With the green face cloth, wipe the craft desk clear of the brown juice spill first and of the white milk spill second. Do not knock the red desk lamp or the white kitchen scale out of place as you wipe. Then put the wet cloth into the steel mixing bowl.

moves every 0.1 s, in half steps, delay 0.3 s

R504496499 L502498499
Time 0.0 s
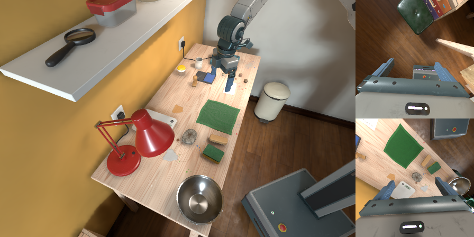C550 R542624401500600500535500406110e603518445 L548682205500600500465500594110e633637236

hold
R503500495496502501500
R505504489490508500500
R505512479482514500500
R505516468473520500500
R504520458463528500500
R502522449455536500500
R499522442447544498500
R494518437439552498500
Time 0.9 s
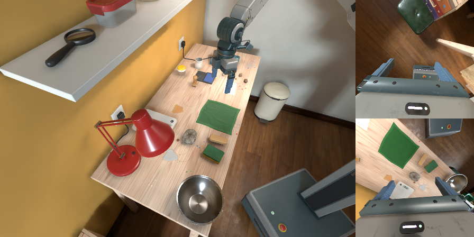C550 R542626398500600492529492405110e604521447 L548682205500600500465500594110e633637236

R486514435433560497500
R478508437428568493500
R468504443424574491500
R457500455419582487500
R449500472418590483500
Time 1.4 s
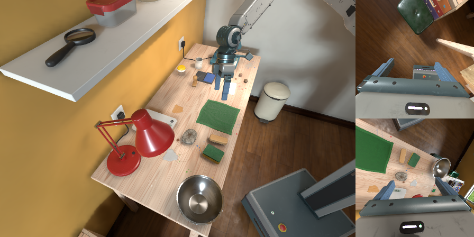C550 R541630387494591459501459409110e607534457 L548682205500600500465500594110e633637236

R443502491415596478500e556640544
R442510513414602472500e561648537
R442522536416604466500e567652528
R448540556415606460500e574658519
R457562572416608454500
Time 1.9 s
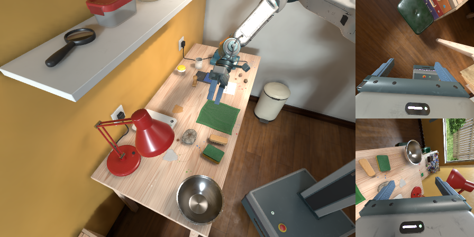C550 R530632379464557427451421463110e618563468 L548683205500600500465500594110e633637236

R473588582418608448500
R490612586421606441500
R513636587423604435500
R535664586425606425500
R560684586431608416500
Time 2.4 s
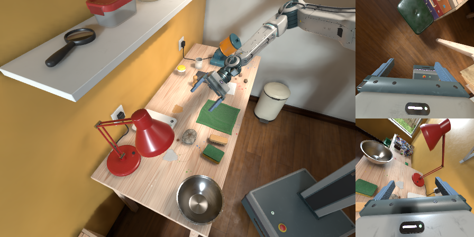C550 R521640388429535439434437541110e629587470 L548682205500600500465500594110e633637236

R579686584443604411500
R590670580458592408500
R595642577473576412500
R593610575485562414500
R590578570494550421500
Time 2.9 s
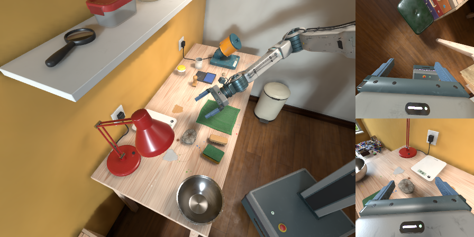C550 R526671406419553476471499596110e644613463 L548682205500600500465500594110e633637236

R586550565498540428500
R581528556500532436500
R573512548501524443500
R565502540501520451500
R554494531501516459500
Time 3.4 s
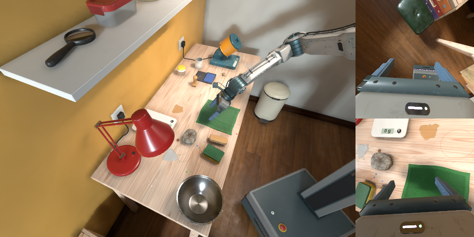C550 R543694420453588497520514597110e645616462 L548682205500600500465500594110e633637236

R544492523501512467500
R533490516502508476500
R521492509
hold
hold
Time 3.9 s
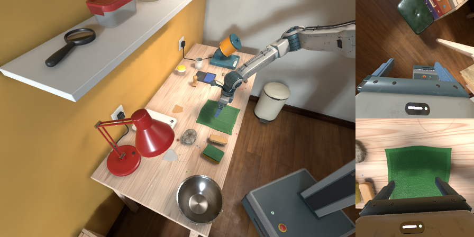C550 R555696428483599501536505593110e641610465 L548682205500600500465500594110e633637236

hold
hold
hold
hold
R504494499
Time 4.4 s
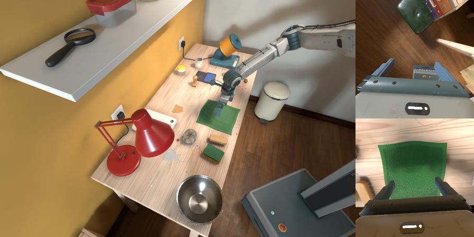C550 R557695429490599502538502592110e640609465 L548682205500600500465500594110e633637236

hold
hold
R504494499
hold
hold
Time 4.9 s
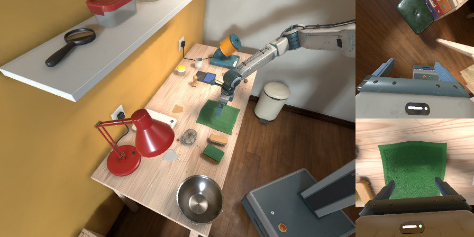C550 R558695429490599502538502592110e640608465 L548682205500600500465500594110e633637236

hold
R502508499501502496500
R499542494499506487500
R499574487496508481500
R499584485496508481500
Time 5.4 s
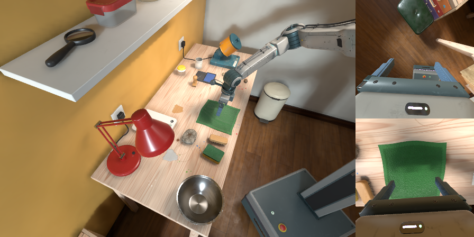C550 R558695429490599502538502592110e640608465 L548682205500600500465500594110e633637236

R501574488497504487500 L502498500
R502548492
R503528497
R504514499
hold
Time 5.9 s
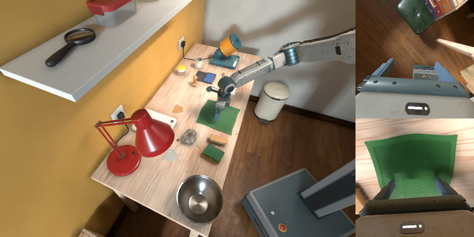C550 R557706428499600500542500591110e641627454 L548682205500600500465500594110e633637236

R504506499
hold
R502504499
hold
hold
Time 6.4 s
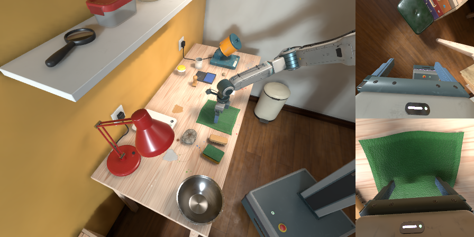C550 R557709427500600500542500591110e641630452 L548682205500600500465500594110e633637236

R502504499500500500490
R502504499500500500490
R500504500500500500490
hold
hold
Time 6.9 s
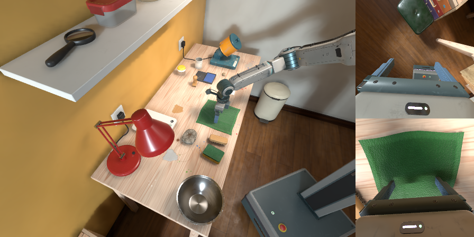C550 R557709427500600500542500591110e641630452 L548682205500600500465500594110e633637236

R500502502500502500490
R497502503500502500490
R497504503500502500490
R497504503500500500490
R499502504500500500490
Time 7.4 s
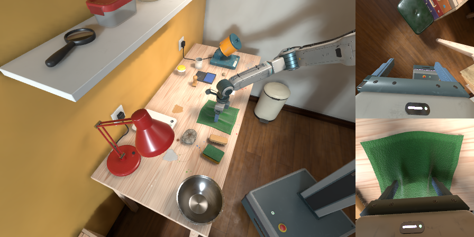C550 R557709427500600500542500591091e641630452 L548682205500600500465500594110e633637236

R499502504500500500490
R499504504500500500490
R497504503500500500490
R500504502500500500490
R500502502500500500490
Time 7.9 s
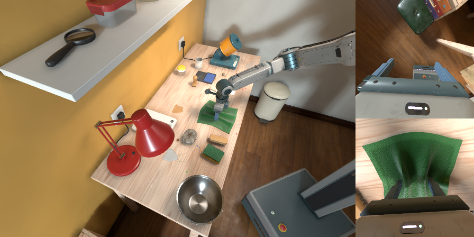C550 R556709427500600500542500591071e640630451 L548682205500600500465500594110e633637236

R501504502500500500490
R501504502500500500490
R501504502500500500490
R501502502502500500490
R502504500500500500490
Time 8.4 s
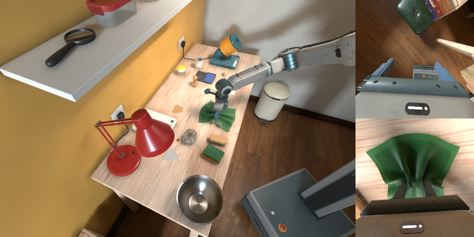C550 R556709428501600500542500591042e640630451 L548682205500600500465500594110e633637236

R502504500500500502490
R502504500500500502490
R502502500500500500490
R502504500500500500493
R502504500500500500493
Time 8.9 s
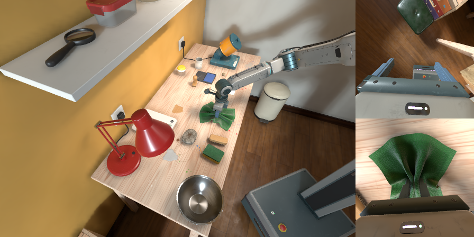C550 R555709428500600500542500591015e640630451 L548682205500600500465500594110e633637236

R502504500500502500495
R502504500500502500495
R504504501500500500495
hold
hold
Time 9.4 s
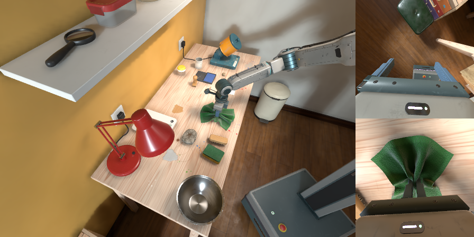C550 R555709428500600500542500591009e640630451 L548682205500600500465500594110e633637236

R498480501501500502500
R491454502503500503500
R481416504507500506500
R470384505508498508500
R459368509507498512500
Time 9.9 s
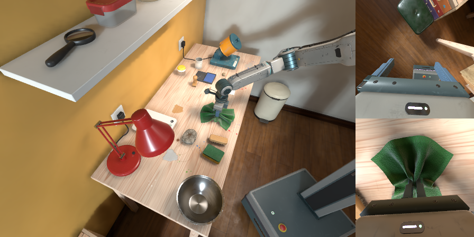C550 R556709428500600500542500591009e640630452 L548682205500600500465500594110e633637236

R446366512509498514500
R426376518509500516500
R408390524510500521500
R388410530511502523500
R377430535512502527500
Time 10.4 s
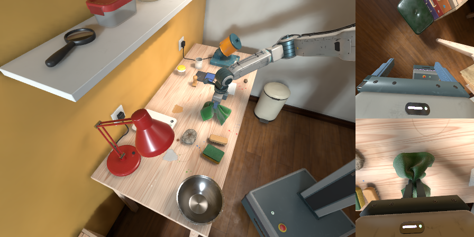C550 R549689429494600505541498591009e635615460 L548682205500600500465500594110e633637236

R366452537511504531500
R364476538511504533500
R373514536511504533500
R390552532511504531500
R425592522509504525500
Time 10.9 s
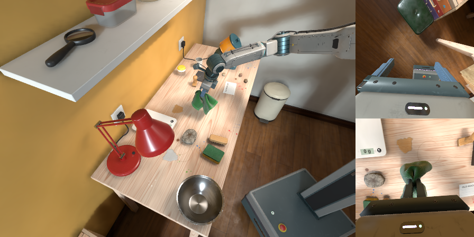C550 R528673435479597511542499591009e625614458 L548682205500600500465500594110e633637236

R458618511
R485634505504502509500
R496638499
R502622499
R505596497
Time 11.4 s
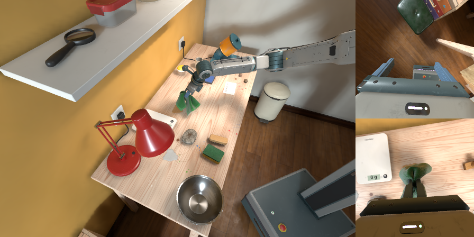C550 R508683441463591517545502589009e618629444 L548683205500600500465500594110e633637236

R505558497
hold
hold
hold
hold
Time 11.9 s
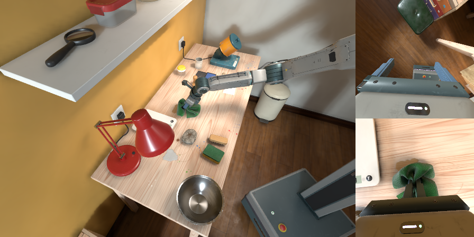C550 R507705441461590518545501589009e618638433 L548683205500600500465500594110e633637236

hold
R499500498
R482502488
R462502477
R429502477
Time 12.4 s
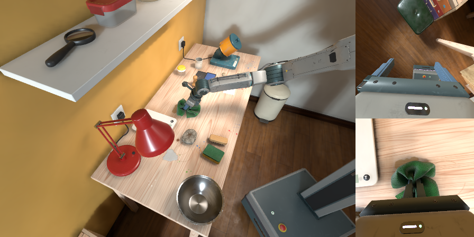C550 R507706441461590518545501589009e618639432 L548682205500600500465500594110e633637236

R404500488
R394500506
R400502524
R432502538
R472502543
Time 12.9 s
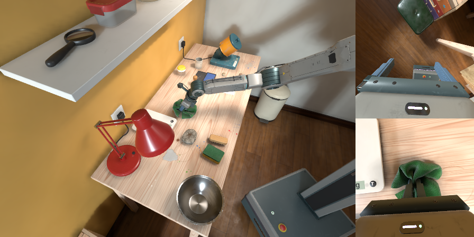C550 R498706439461590518545501589009e609639424 L548682205500600500465500594110e633637236

R522502540
R564502533
R597502514
R612502493500500500500
R603504471
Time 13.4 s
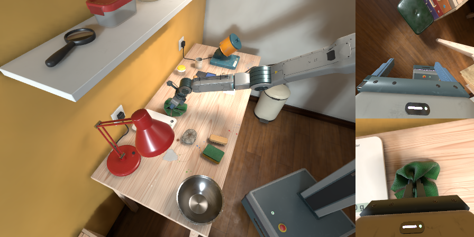C550 R486706445461590518545502589009e593631416 L548683205500600500465500594110e633637236

R580504457
R534504450
R490504455
R442504468
R409504483
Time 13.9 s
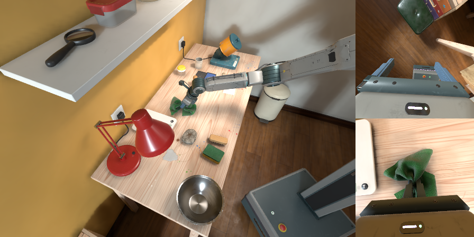C550 R503706444460590518545502589009e614638430 L548682205500600500465500594110e633637236

R396504507
R400504522
R432502538
R472502543
R521504542
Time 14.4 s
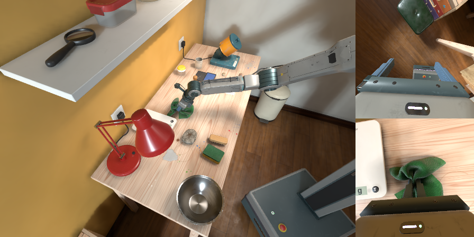C550 R494707439461590518545502589009e603637421 L548682205500600500465500594110e633637236

R564504533
R597504514
R614504494
R605504471
R584506458
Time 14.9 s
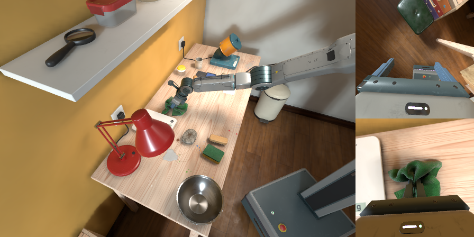C550 R488707446460590518545502589009e596632419 L548683205500600500465500594110e633637236

R554506461
hold
hold
hold
hold
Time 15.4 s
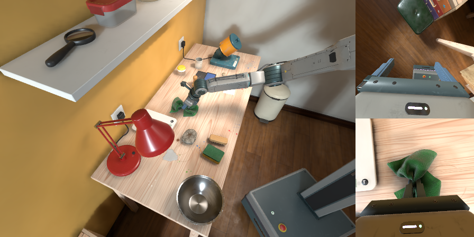C550 R505707442460590519545501589009e616639431 L548682205500600500465500594110e633637236

hold
R506482493
R505456487497500497500
R503420476495500497500
R502388464495498497500
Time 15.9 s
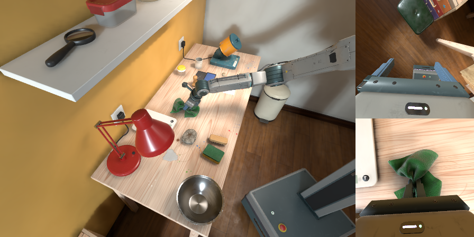C550 R506707441460590518545502589009e617639432 L548682205500600500465500594110e633637236

R500374447493498496500
R500372430493498496500
R496384413491498496500
R493396398490498498500
R492414385490496498500
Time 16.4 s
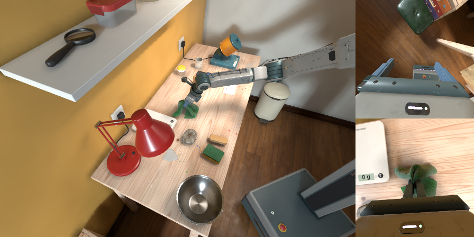C550 R507693436462591516544503590009e618635437 L548682205500600500465500594110e633637236

R490428375490496500500
R490442366490498500500
R489456360490498500500
R488468356490498500500
R489478354487498501500
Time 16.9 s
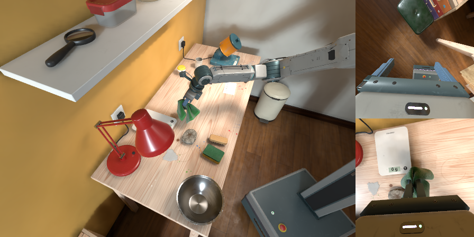C550 R505674417463593509543508590009e612635433 L548682205500600500465500594110e633637236

R489488354487498501500
R489496354487498501500
R489502354487496501500
R488506358487496503500
R492508377489498502500
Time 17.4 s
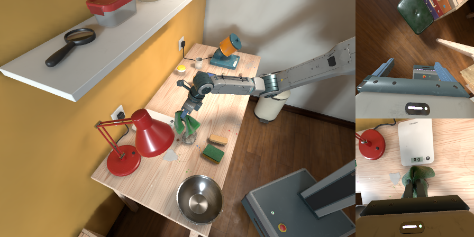C550 R502668390463593502542514590009e605643414 L548683205500600500465500594110e633637236

R494508404491498502500
R498504440
hold
hold
hold
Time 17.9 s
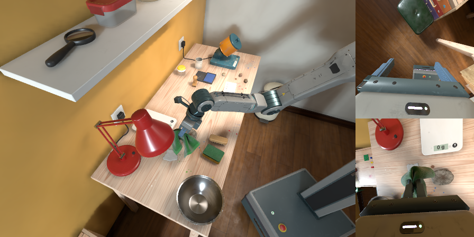C550 R499670364463593495540521589009e602648393 L548683205500600500465500594110e633637236

R502496499498500500500
hold
hold
hold
hold
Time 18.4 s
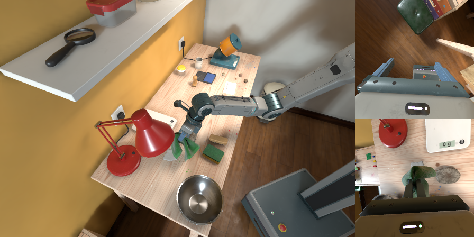C550 R499671361463593494540522589009e602649390 L548682205500600500465500594110e633638236

hold
hold
hold
hold
hold
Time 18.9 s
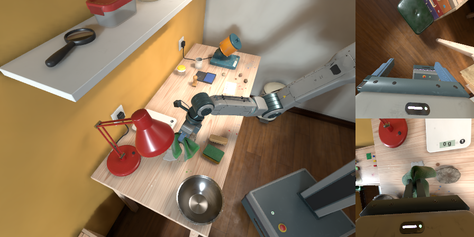C550 R499671361463593493540522589009e602649390 L548682205500600500465500594110e633637236

R500522498
R500550498502502500500
R499590496
R499616496502504500500
R499634496502504500500
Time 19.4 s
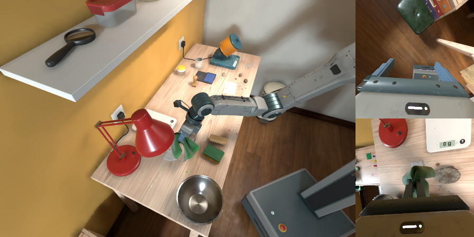C550 R499671361463593493540522589009e602649390 L548682205500600500465500594110e633637236

R499638496501504502500
R501620496
R503594497
R503556497
R502528499500502500500
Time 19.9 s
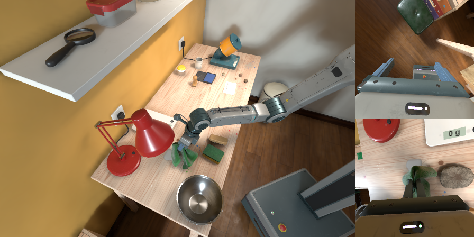C550 R498693360463593495542521588009e606652386 L548683205500600500465500594110e633637236

hold
hold
R502500500500500500500
hold
R499498498
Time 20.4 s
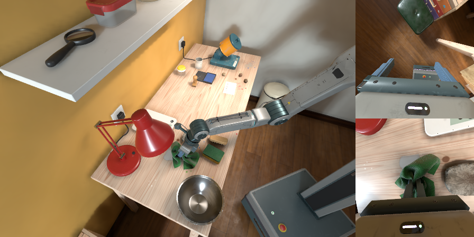C550 R498705359463593496542521588009e607653383 L548682205500600500465500594110e633637236

R483500486
R459502474
R426502475500500500500
R399502483
R389500501
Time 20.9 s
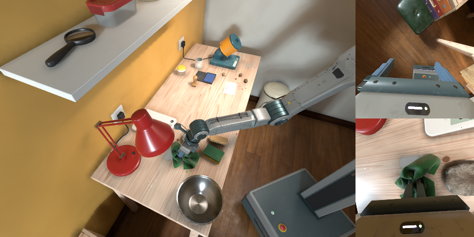C550 R498705359463593496542521588009e606653383 L548682205500600500465500594110e633637236

R395502521
R427500539
R468502550
R521502550
R564502542
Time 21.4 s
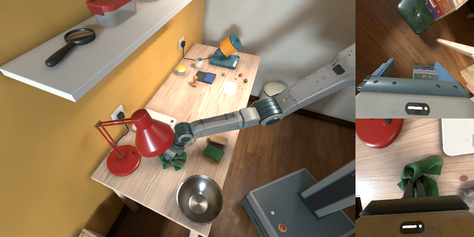C550 R480706357463593496542520588009e589639374 L548683205500600500465500594110e633637236

R601504524
R621504501
R614504477
R589504461
R542504450
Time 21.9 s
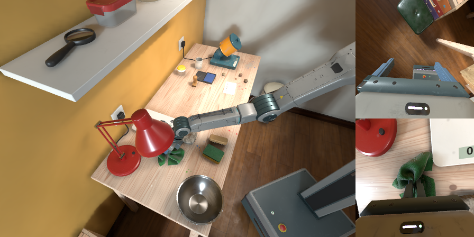C550 R482706365462593496542521588009e592642380 L548683205500600500465500594110e633638236

R493506449
R443506462
R407504476
R391504499
R395504519
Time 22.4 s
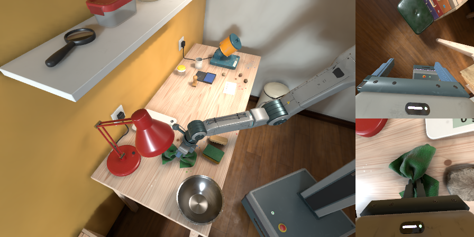C550 R495707359462593497542520588009e604651381 L548682205500600500465500594110e633637236

R427504539
R466504550
R519504550
R566504544
R603506524
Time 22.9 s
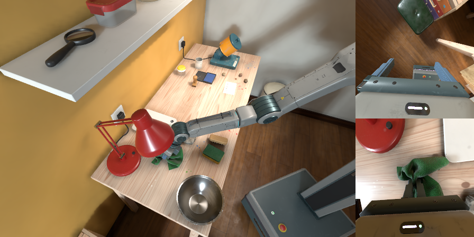C550 R476707359463593496542520588009e583634374 L548683205500600500465500594110e633637236

R623506502
R614506477
R595506463
R562506465
hold
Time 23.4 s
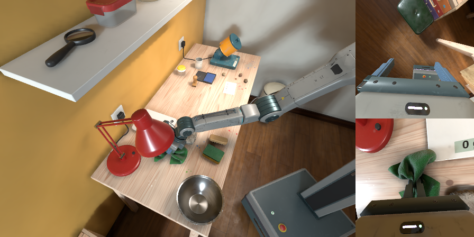C550 R486707365462592497542521588009e596646382 L548682205500600500465500594110e633638236

hold
R511506496
hold
hold
R513482495
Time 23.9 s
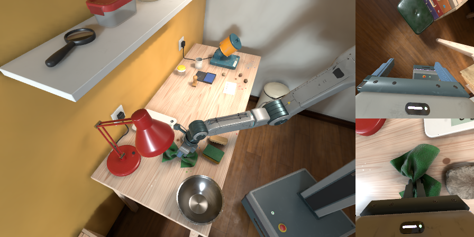C550 R497707360462592497542520588009e606653383 L548682205500600500465500594110e633637236

R517454490
R521414482498502501500
R524380475
R529360466499504504500
R534354459499504504500
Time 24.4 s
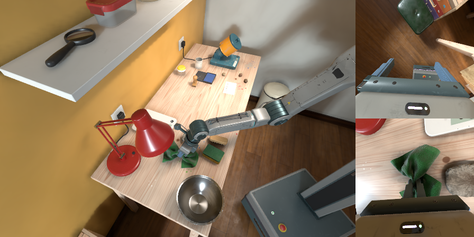C550 R498705359463593497542520588009e607653383 L548683205500600500465500594110e633637236

R537358447497504503500
R539364437
R542372424496502501500
R545380412
R548394398496502499500
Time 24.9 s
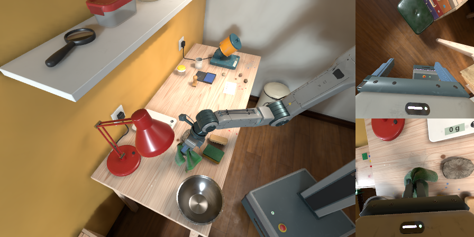C550 R503681353460592497544522587009e608654382 L548682205500600500465500594110e633637236

R547408386497502497500
R548430374497502495500
R546450365498500491500
R543472358498500489500
R539488359499498487500
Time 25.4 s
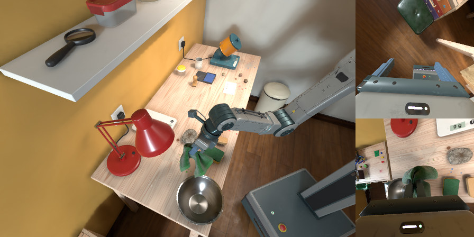C550 R511659336460592495544524586009e607653366 L548682205500600500465500594110e633637236

R533502376499498487500
R524508405
R516508442499500494500
R509504471 L501496502
hold
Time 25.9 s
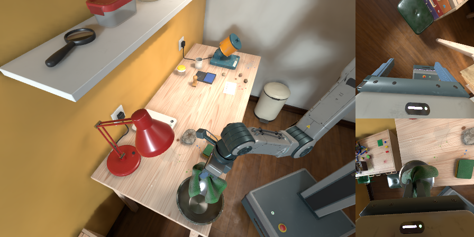C550 R519653307468594494546521586009e610647337 L548683205500600500465500594110e633638236

hold
hold
hold
hold
R501498502
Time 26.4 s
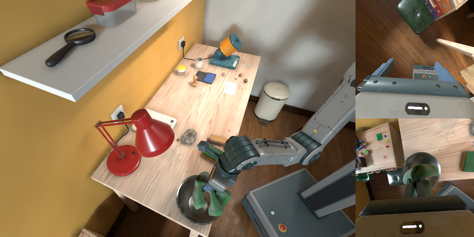C550 R520655302469595494546520586009e611646334 L548682205500600500465500594110e633637236

R501498504
hold
hold
hold
hold
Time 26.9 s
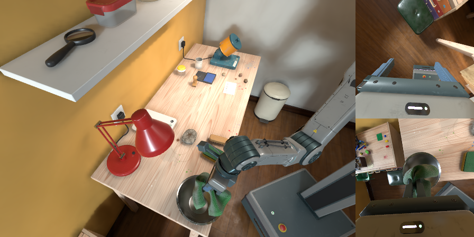C550 R520655302469595494546520586009e611646334 L548683205500600500465500594110e633637236

hold
hold
hold
hold
hold
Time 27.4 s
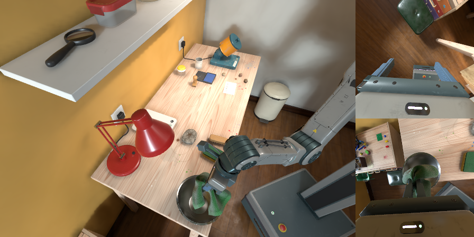C550 R520655302469595494546520586009e611646334 L548683205500600500465500594110e633637236

hold
hold
hold
hold
hold
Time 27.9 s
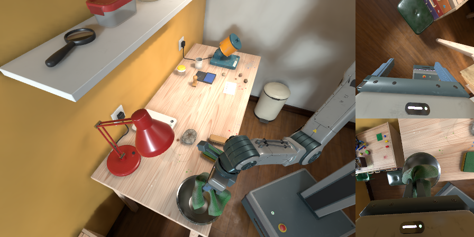C550 R520655302469595494546520586009e611646334 L548683205500600500465500594110e633637236

hold
hold
hold
hold
hold
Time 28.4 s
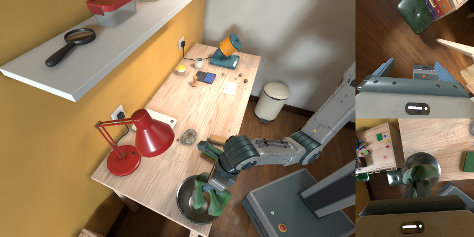C550 R520655302469595494546520586009e611646334 L548683205500600500465500594110e633637236

R496520501502500500500
R489544502
R487582501
R491608502502500499500
R495628503503498497500
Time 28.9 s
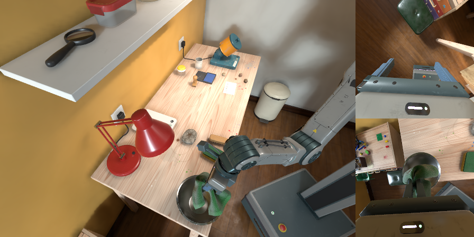C550 R520655302469595494546520586009e611646334 L548682205500600500465500594110e633637236

R500636502503498497500
R500638502503498497500
R501638502503500497500
R501616502503500497500
R501590502503500497500
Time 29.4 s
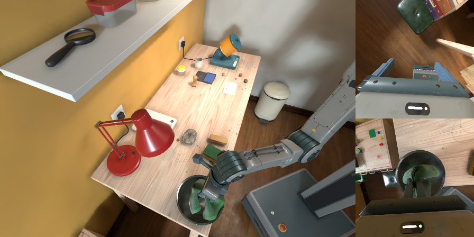C550 R518675302471596496545518587009e614650338 L548682205500600500465500594110e633637236

R504554501
R504528501
hold
hold
hold
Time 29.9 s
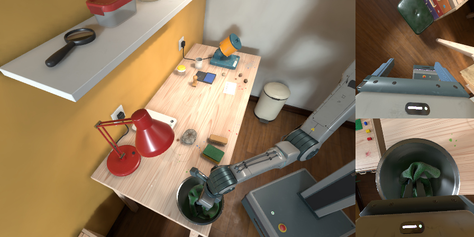C550 R518698302473596498546515588009e615652340 L548683205500600500465500594110e633637236

hold
R502496500500500500535
hold
R502496500
hold
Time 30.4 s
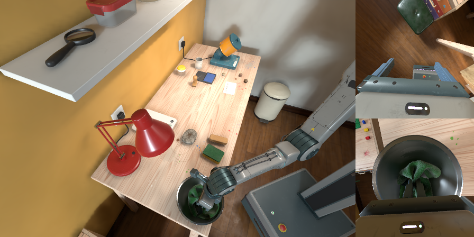C550 R518699302473596498545515588009e615652340 L548683205500600500465500594110e633637236

hold
hold
R501484502
R501460502
R505426503
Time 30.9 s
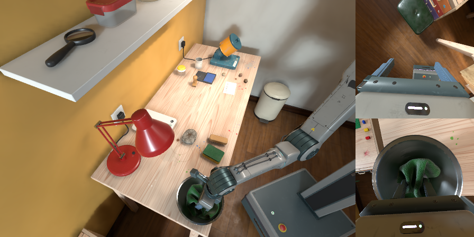C550 R518699302473596498545515588044e615652340 L548682205500600500465500594110e633637236

R513392505
R524370512500500502533
R537360519498502501500
R551362526497502503540
R566370534495504503540
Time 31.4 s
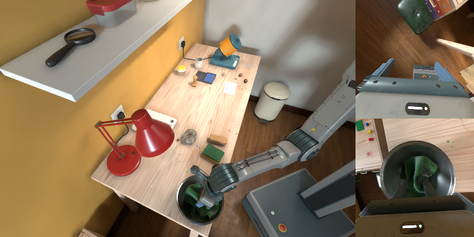C550 R518690302473596498545515588044e615651339 L548683205500600500465500594110e633637236

R573390538495504503540
R568416536495504503540
R553446529497504503527
R533470518
hold
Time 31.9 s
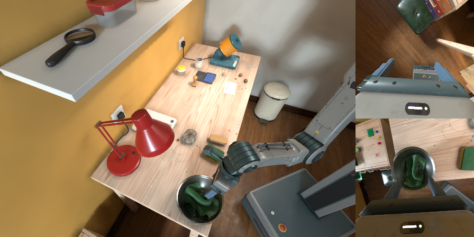C550 R529663307471596496547518587094e621653337 L548683205500600500465500594110e633637236

hold
hold
hold
hold
hold
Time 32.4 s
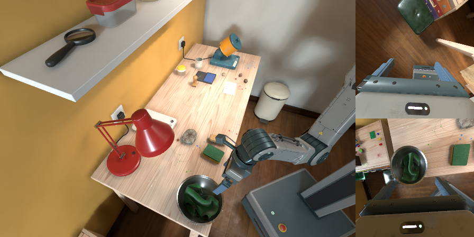C550 R534658310469595495548520586110e624654337 L548683205500600500465500594110e633637236

hold
hold
hold
hold
hold
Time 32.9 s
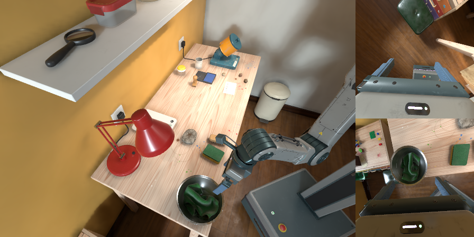C550 R534658310470595495548520586110e624654337 L548682205500600500465500594110e633637236

hold
hold
hold
hold
hold
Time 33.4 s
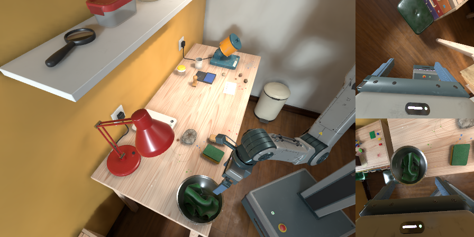C550 R534658310470595495548520586110e624654337 L548683205500600500465500594110e633637236

hold
hold
hold
hold
hold
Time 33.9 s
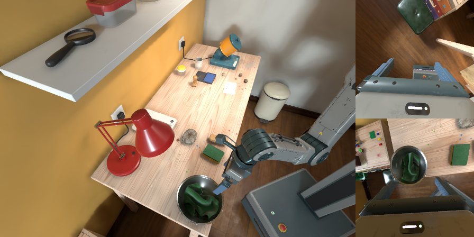C550 R534658310470595495548520586110e624654337 L548683205500600500465500594110e633637236

done
